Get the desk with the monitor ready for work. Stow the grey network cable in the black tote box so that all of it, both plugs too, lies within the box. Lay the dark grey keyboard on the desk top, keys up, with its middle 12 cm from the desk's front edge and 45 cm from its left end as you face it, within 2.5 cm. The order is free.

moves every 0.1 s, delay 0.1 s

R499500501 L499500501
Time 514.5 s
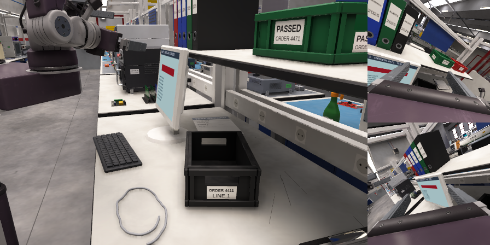C517 R458501458537512592589526462110e425432410 L429473518597514480485469406110e332421496

R501503500499501501500
R503507497496502501494
R507515493492503502500
R511524489488505504495
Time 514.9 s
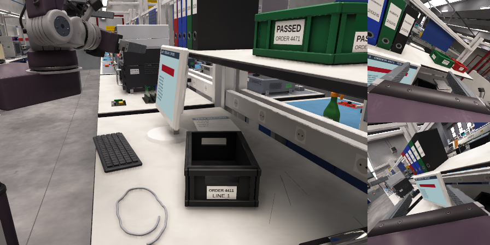C517 R460504456539518590587525458104e425432410 L429473518597514480485469406110e331421495

R513531486486506506500
R514534483485507506495
R515536480484507506500
R514537478483507506496
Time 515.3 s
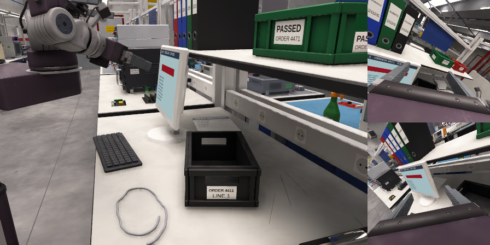C517 R467519448545539581581521445094e426432411 L429473518597514480485469406110e331421495

R514538477483508506500
R513539476484508506495
R513540474484507507500
R513540471484508507497
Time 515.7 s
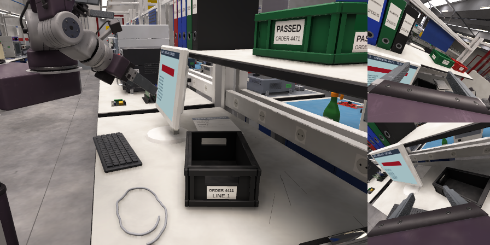C517 R472534439548557566574515434085e429433410 L429473518597514480485469406110e331421495

R512541470484508507500
R512542469484508507496
R511542467484507507500
R510542466485507506500
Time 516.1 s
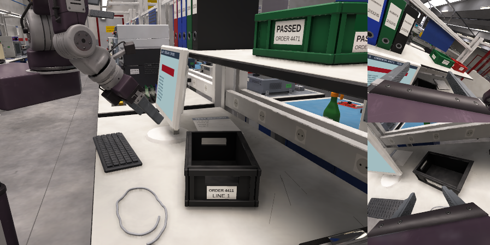C517 R478552426547575546565506424078e436438406 L429473518597514480485469406110e331421495

R509541465486506506500
R507539464488505506496
R505538463490504506500
R503537463492504505500
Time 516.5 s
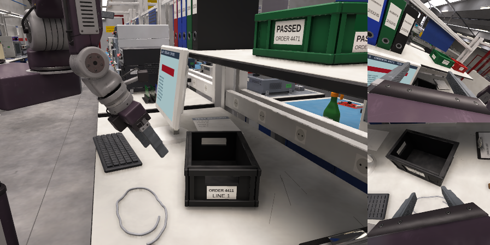C517 R482572409542587527559497419074e446451399 L429473518597514480485469406110e331421495

R502535462495503504500
R500534460497501504500
R499532460498500504500
R498530462500499503500
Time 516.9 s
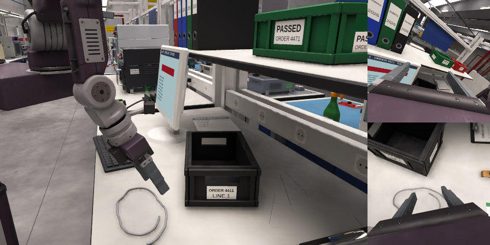C517 R483587392537590522557497418074e447465391 L429473518597514480485469406110e331421495

R496524469501499502500
R496516478501499502500
R497507488
hold
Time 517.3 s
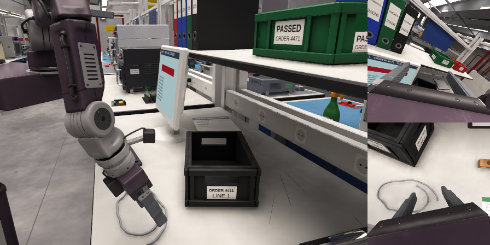C517 R482595381534591525559500419074e445475385 L429473517597514480485469406110e331421495

L500500503
R500499502500500500500
hold
hold
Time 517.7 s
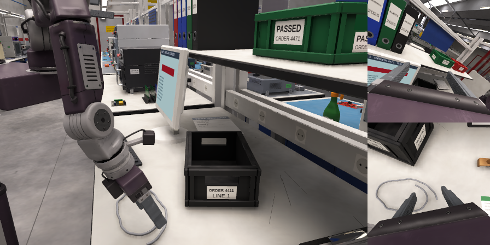C517 R482595381534591525559500419074e445475385 L429473518597514480485469406110e332421496

hold
hold
hold
R500498503
hold
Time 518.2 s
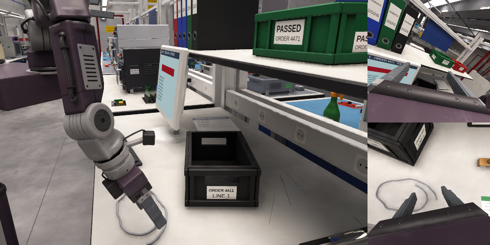C517 R482595382534591525559500419074e445475385 L429473518597514480485469406110e332421496

hold
R500500501
R501506502
R503513504
R505522507
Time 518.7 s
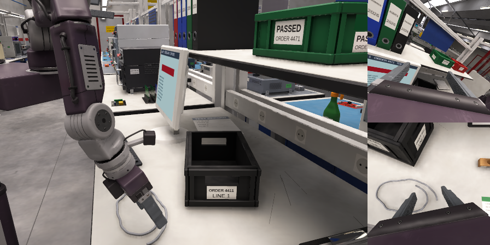C517 R482597382534591525559500419074e446477385 L429473518597514480485469406110e332421496

R506527508
R504524506
R501517503
R499508501
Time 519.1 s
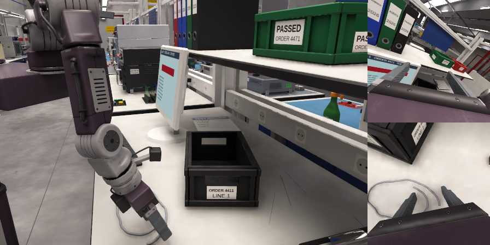C517 R485608384534591525559500419074e449486385 L429473518597514480485469406110e332421496

hold
hold
R500501501500501500460
R500500501500501500460
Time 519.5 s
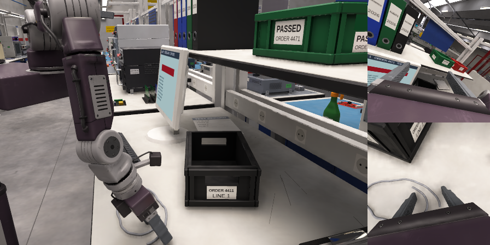C517 R485608384534591525559500419074e449487385 L429473518597514480485469406110e332421496

R500500501500500500460
R499500501500500500460
R500500501500500500464
hold
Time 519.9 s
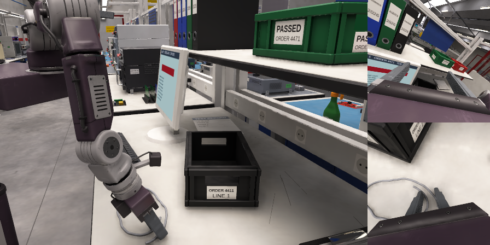C517 R484608384535590525559500419015e449487385 L429473517597514480485469406110e332421496

hold
hold
hold
hold
R500496502
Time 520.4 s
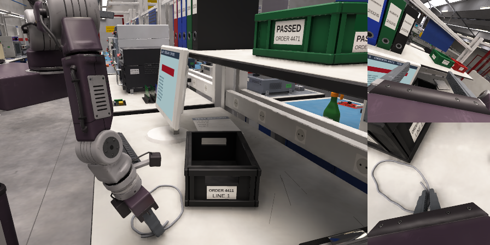C517 R484608384535590525559500419009e449487385 L429473518597514480485469406110e332421496

R500489502
R499478502499500500500
R498468502498499500500
R498460502497498499500
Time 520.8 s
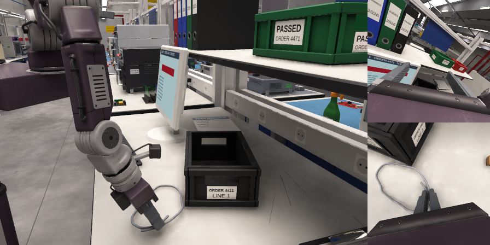C517 R485602384535591524558499419009e448482386 L429473517597514480485469406110e332421496

R498454503496498498500
R498450504494497497500
R498449504492496497500
R498449504491496497500
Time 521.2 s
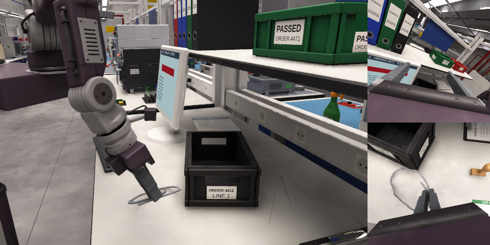C517 R484582385537591517560490421009e446463390 L429473518597514481485469406110e332421496

R498450504491496496500
R498456503492496496500
R498464503494497497500
R499475502496498498500
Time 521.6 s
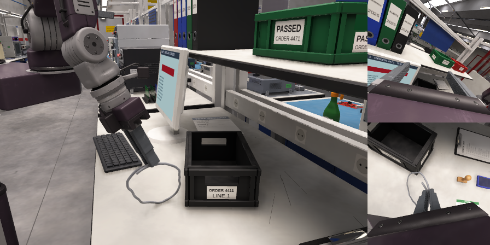C517 R483561386542591507564477426009e438442403 L429473518597514481485469406110e332421496

R500485501
R500493501499499500500
hold
hold
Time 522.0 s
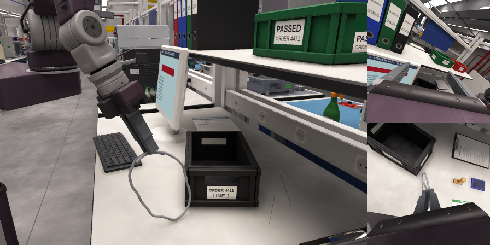C517 R483557386542591506565475428009e437439406 L429473518597514480485469406110e332421496

hold
R499498501499500499500
hold
hold
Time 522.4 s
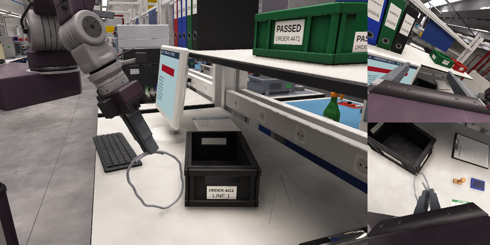C517 R483557386542590506564474428009e436439406 L429473518597514480485469406110e332421496

hold
hold
R500499501
hold
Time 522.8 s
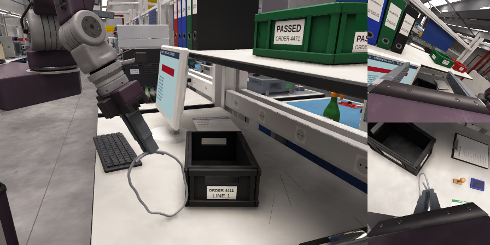C517 R483557386542590506564474428009e436439406 L429473518597514480485469406110e332421496

hold
hold
hold
hold
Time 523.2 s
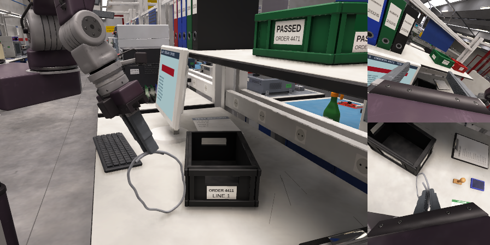C517 R483557386542590506564474428009e436439406 L429473518597514480485469406110e332421496

hold
hold
hold
hold
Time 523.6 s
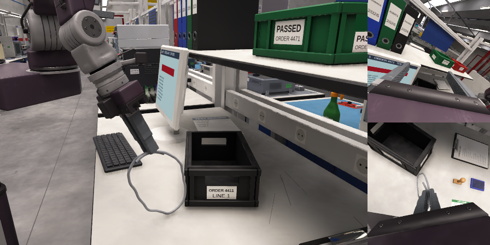C517 R483557386542590506564474428009e436439406 L429473518597514480485469406110e332421496

hold
hold
hold
hold
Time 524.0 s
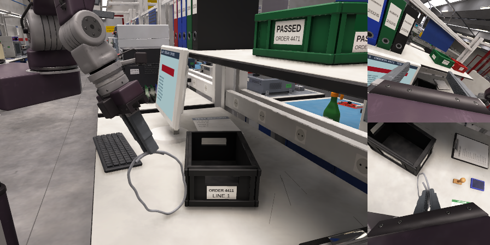C517 R483557386542590506564474428009e436439406 L429473518597514480485469406110e332421496

hold
hold
hold
hold
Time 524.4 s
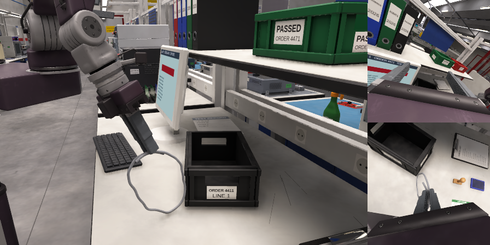C517 R483557386542590506564474428009e436439406 L429473518597514480485469406110e332421496

hold
R497495500499500500500
R495489500498500501500
R490480499496499502500
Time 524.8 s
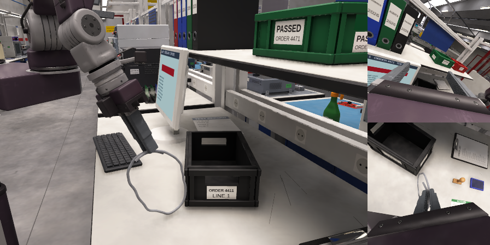C517 R482556386542591505564474428009e436438406 L429473518597514480485469406110e332421496

R486471499494499503500
R485461501492499504500
R489455506492498503500
R499456513492497501500
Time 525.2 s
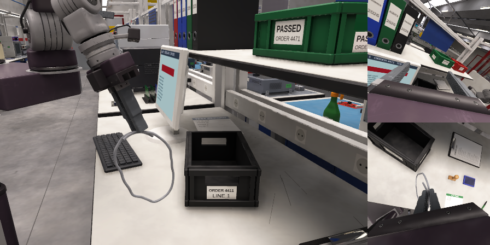C517 R477540386538592496567469432009e426427420 L429473518597514481486469406110e332421496

R510461521494496499500
R522470527496495497500
R530479529498494494500
R534486530500494492500
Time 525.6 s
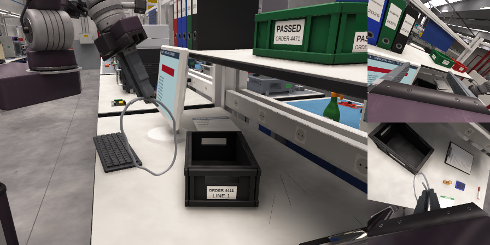C517 R482528394540591491570463438009e421423431 L429473518597514481486469406110e332421495

R535490530501494492500
R535492531502494492500
R536493531502494492500
R536493531502494492500
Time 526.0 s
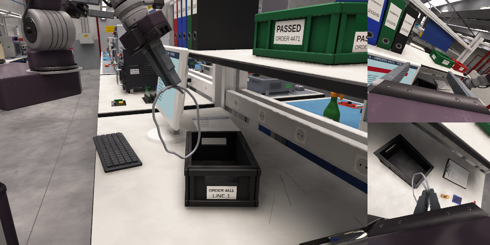C517 R497525407550587497570457443009e422423435 L429473518597514481486469406110e332421495

R535494530501494492500
R534497529501494492500
R532501527501493493500
R530508525501493495500
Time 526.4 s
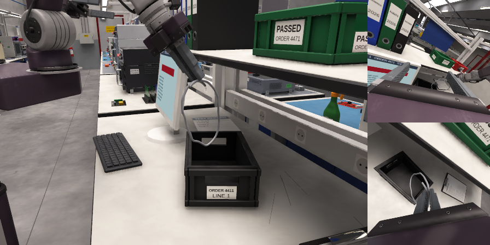C517 R512524420558581503571451449009e428424435 L429473518597514481486469406110e332421495

R527515521501493497500
R522521516500493498500
R517525512499493500500
R513528508499494501500
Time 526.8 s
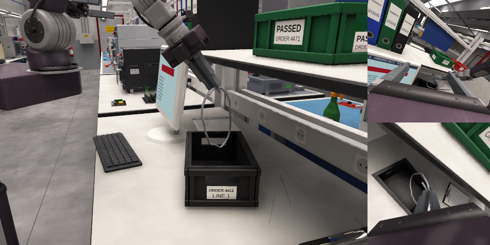C517 R523533429559580510575450457009e442430434 L429473518597514480486469406110e332421495

R509529505499495502500
R506529503499495502500
R504529502499495503500
R504529502499495503500
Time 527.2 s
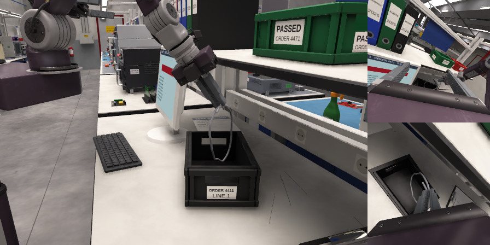C517 R526545431556582513579452462009e451436432 L429473518597514480485469406110e331421496

R504529502499495503500
R504528501499496503500
R503528501499496503500
R503528501498495503500
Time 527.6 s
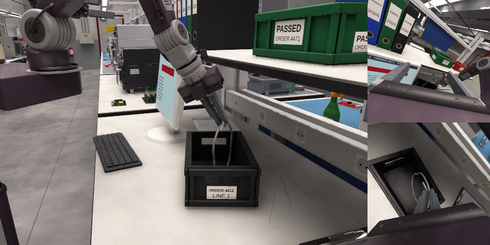C517 R528558432550585516584456468009e460445430 L429473518597514480485469406110e331421496

R503529502498495503500
R503529502499495503500
R503529502499496503500
R503529502499496504500
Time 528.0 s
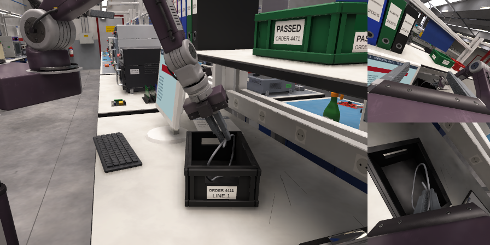C517 R530570432545588517588460475009e467455429 L429473518597514480485469406110e331421496

R504529502499495504500
R504529502499495503500
R503529502499496503500
R503528502499496503500
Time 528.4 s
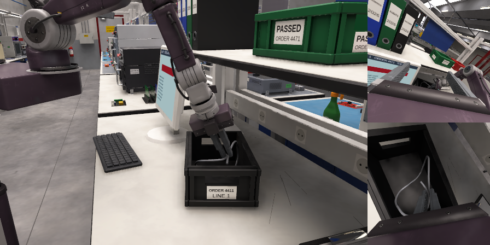C517 R532584433539590519592464482009e473466428 L429473518597514480485469406110e331421496

R504528502498495503500
R504528502498495503500
R503527501499496503500
R502521501499497503500
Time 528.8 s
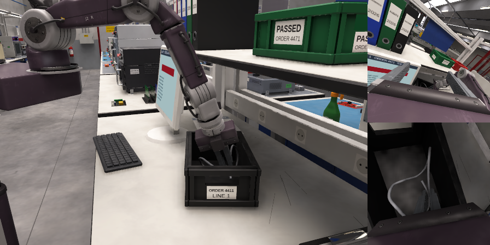C517 R534598433532592520595469490009e477482428 L429473518597514480485469406110e331421496

R501513500499498502500
R499505500
R499501501
hold
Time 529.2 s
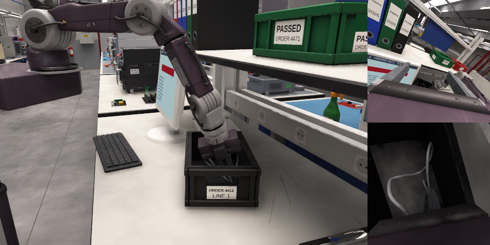C517 R535601433531593520595471491009e478486428 L429473518597514480485469406110e331421496

hold
hold
hold
R498499500
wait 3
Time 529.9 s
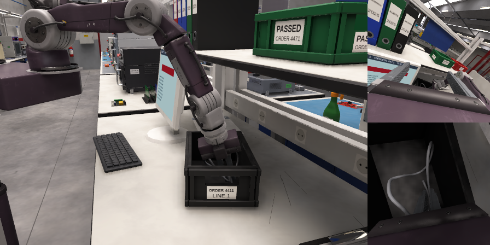C517 R535601433531593520595471492009e478486428 L429473518597514480485469406110e332421496

R498499500500500500525
hold
hold
hold
R499498500
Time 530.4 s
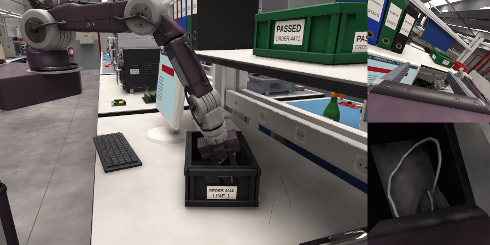C517 R534601433531593520595471491034e478486428 L429473518597514480485469406110e332421496

hold
hold
hold
R498493500 L498507500500500503492
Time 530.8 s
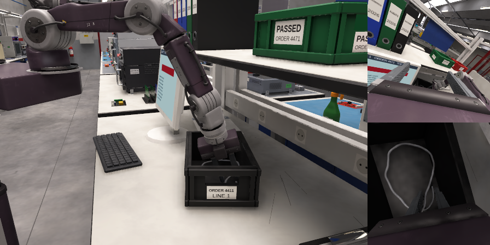C517 R534601433530593520595471492034e478485428 L429473518597514480485469406110e332421496

R496485499500500499500 L497518499501500506472
R493474497499501498500 L495533498502501510500
R491464495498502498500 L493545497502501515460
R490458495498502497500 L491552496502501518481
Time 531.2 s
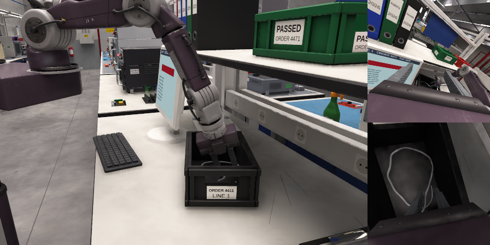C517 R533595432532593519595469491034e477479428 L428481517595522480488469406082e333422497

R489457495498501497503 L490555495503501518477
R488458495498501498500 L490556494504502518500
R487458495498501498517 L489556493504502519486
R483458496499501498500 L488556493505501519500
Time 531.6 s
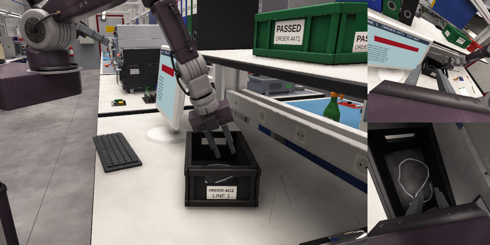C517 R529577430537592515593465490037e471461428 L425504515586546480494470405045e338423501

R480458497499501498521 L487555493505501518488
R477460499499501499500 L486555492505501518500
R476464501499501499508 L486554492505501517491
R481474501499500500500 L485554492505502516500
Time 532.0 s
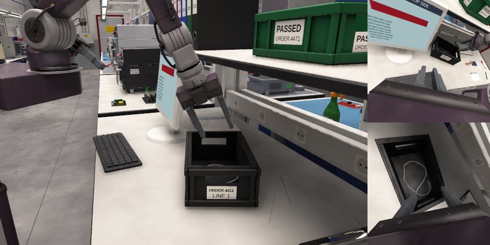C517 R522559428540591513591461489072e460445429 L420529511570569482499475403019e347426505

R487484501 L484553493504502515497
R494493500 L484553493503501513500
R498498500 L483552493503501511495
R499500501500500500500 L481551494502501509500
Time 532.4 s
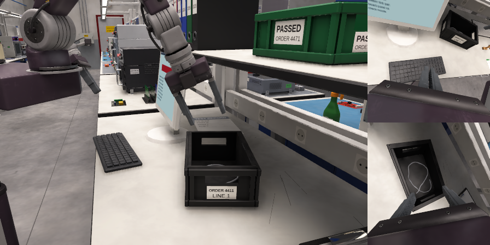C517 R516551428540591512591461489080e453438431 L414552508553583484501480402005e362434510

L480550494501501507500
L479550495500501506500
L479549495500502504500
L479547495500502503500
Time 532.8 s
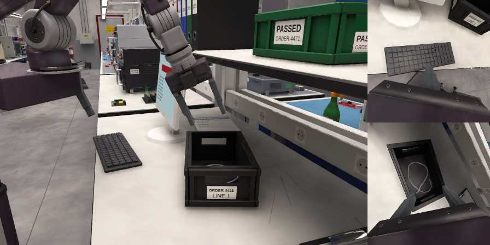C517 R517551428540591512591461489080e453438431 L405577504542589484502481402000e379455518

R499499500 L480544496499501503500
L485533497
L490521498500500501500
L494510499
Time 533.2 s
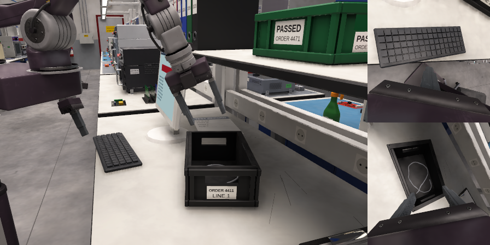C517 R517551428540591512591461489080e453438431 L399593503539590482501480402000e384469522

hold
hold
hold
hold
hold
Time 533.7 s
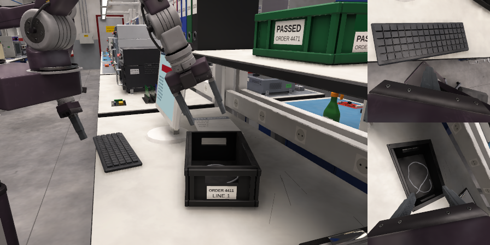C517 R517551428540591512591461489080e453438431 L398595502538591482501481402000e385472523

L499499500
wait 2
L500504501
L501510501
L503520502
L506526503
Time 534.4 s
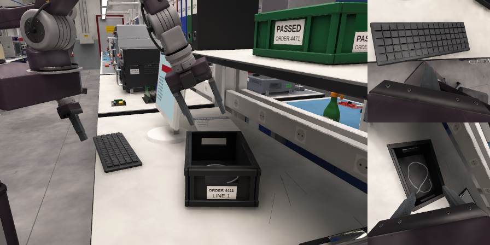C517 R517551428540591512591461489080e453438431 L398597503538591482501481402000e386474523

L510522505
L514513507
L517506509
L519501511
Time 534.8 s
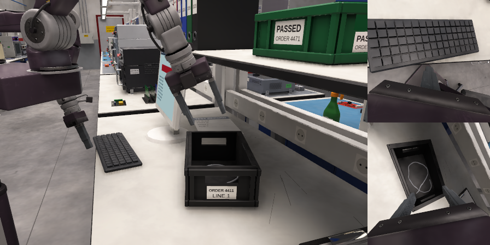C517 R517551428540591512591461489080e453438431 L403606505538591482501480402000e387482523

L522499512
L523499512
L519499510
L512498508
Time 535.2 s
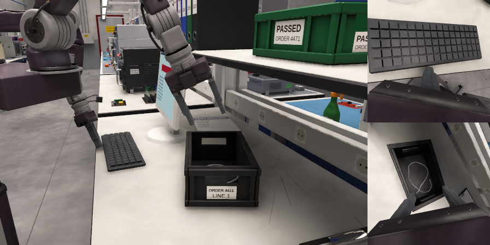C517 R516551428540591512591461489080e453438431 L412607509538591482501480402000e387482523

L500495502
L490488496
L489474493
L494463490
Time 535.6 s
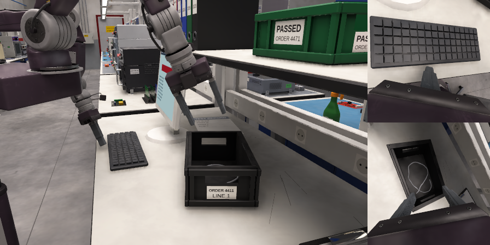C517 R517551428540591512591461489080e453438431 L413605510538591482501481402000e387479523

L508465479499501501500
L521475468497501502500
L529484462497501503500
L531489461497501502500
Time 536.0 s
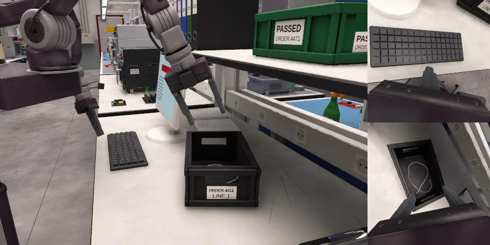C517 R516551428540591512591461489080e453438431 L416591502537591481500479402000e387466514

L531494460496502501500
L531498460495502500500
L531502460495502500500
L531506459495502500500
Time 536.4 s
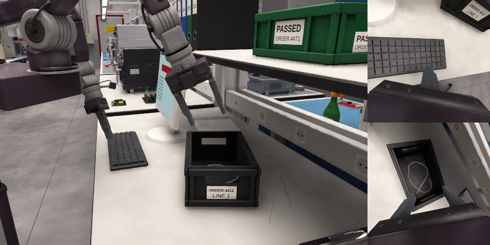C517 R517551428540591512591461489080e453438431 L431589485534591476499475403000e391465499

L531508459495501500500
L531508460496501499500
L530509461496502499500
L527509463496502499500
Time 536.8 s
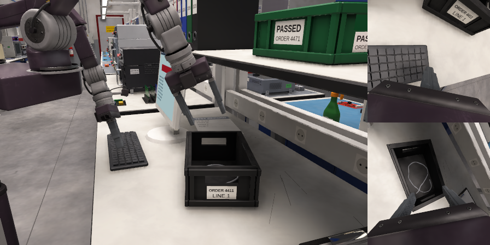C517 R517551428540591512591461489080e453438431 L445592468533589470497469405000e395473489

L519507473497501499500
L512505483498501499500
L505502492
L501500498
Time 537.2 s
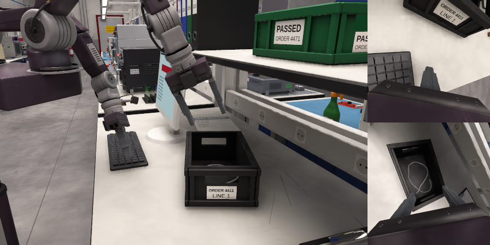C517 R517551428540591512591461489080e452438431 L454595455533588466494465406000e396482482

hold
hold
hold
hold
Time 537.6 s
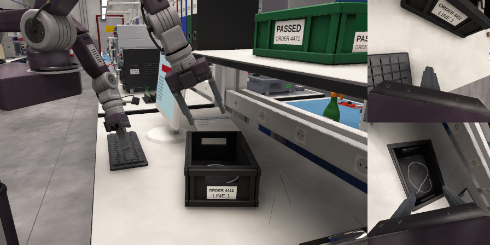C517 R517551428540591512591461489080e453438431 L455595455533588465494465406000e396483482

L498500501
hold
hold
hold
L498505502
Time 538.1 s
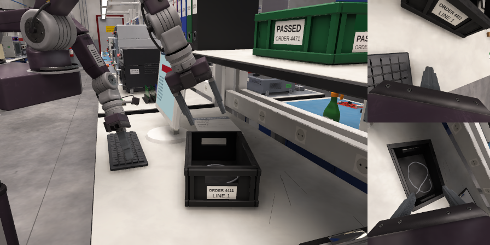C517 R517551428540591512591461489080e453438431 L455595455533588465494465406000e396483482

L497511503
L497520505
L496526507
L495521512
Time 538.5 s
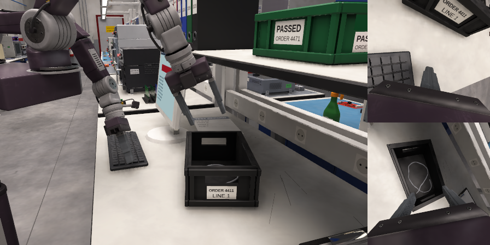C517 R517551428540591512591461489080e453438431 L454600456533588465494465406000e397487483

L494511517
L492504522
L491501524
L490500527500500500500
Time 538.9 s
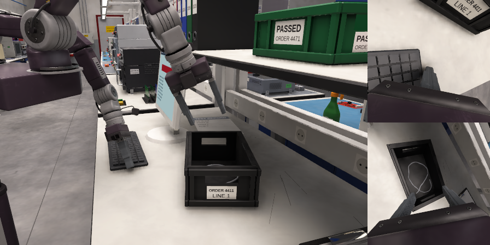C517 R517551428540591512591461489080e453438431 L452606463533587465494465407000e397491487

L490500528
L490500529
L491500527
L492500521
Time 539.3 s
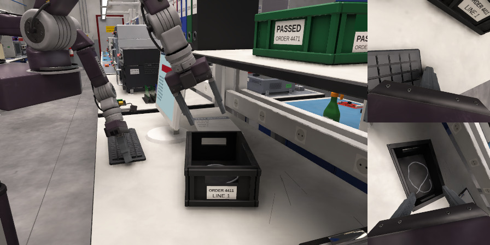C517 R517551428540591512591461489080e453438431 L448607474533587465494465407000e397490496

L494500515
L496500508
hold
hold
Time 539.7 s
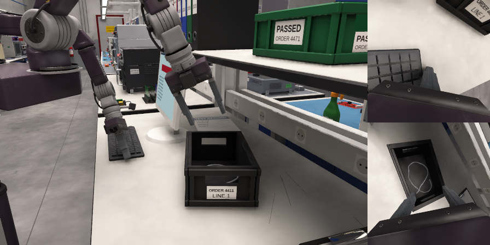C517 R517551428540591512591461489080e453438431 L446607481533587465494465407000e396489500

L499500500
L499499499
L501496495
L502490492
L501477491
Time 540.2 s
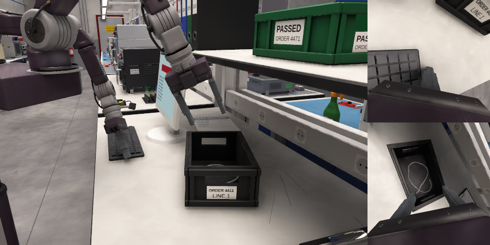C517 R517551428540591512591461489080e453438431 L447605479533588465494465407000e396488499

L500465493500500500521
L493460502502499500500
L485461512504497499540
L479464521506496498533
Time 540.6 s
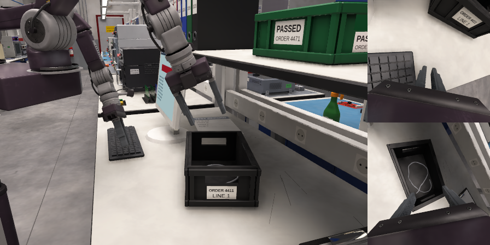C517 R517551428540591512591461489080e453438431 L445591479534588468495467406030e395476498

L476467526507496499531
L475470526506496499500
L477473524506496499508
L483480518505497500500
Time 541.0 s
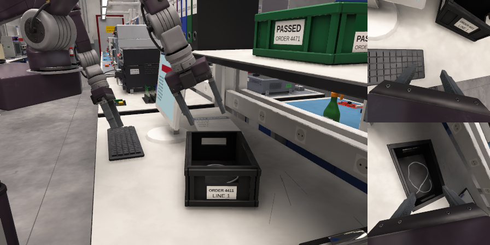C517 R516551428540591512591461489080e453438431 L435576490539590479501477403079e386455500

L489488512503498500500
L494495506
hold
hold
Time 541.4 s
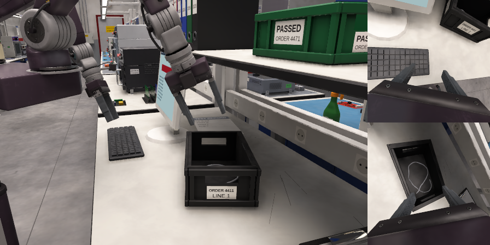C517 R517551428540591512591461489080e453438431 L432573493539590482503480402079e383452501

hold
hold
hold
hold
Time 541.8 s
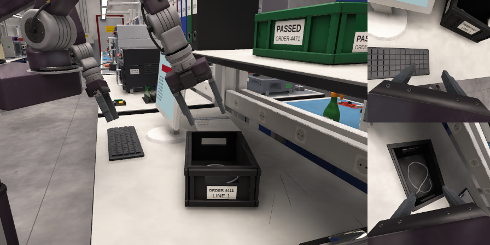C517 R517551428540591512591461489080e453438431 L432573493539590482503480402079e383452501

hold
hold
hold
hold
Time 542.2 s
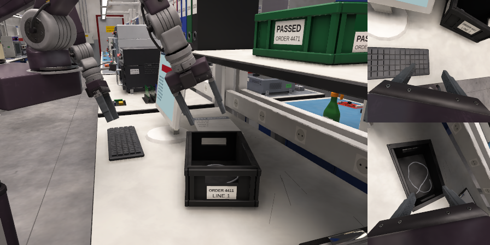C517 R517551428540591512591461489080e453438431 L432573493539590482503480402079e383452501

done
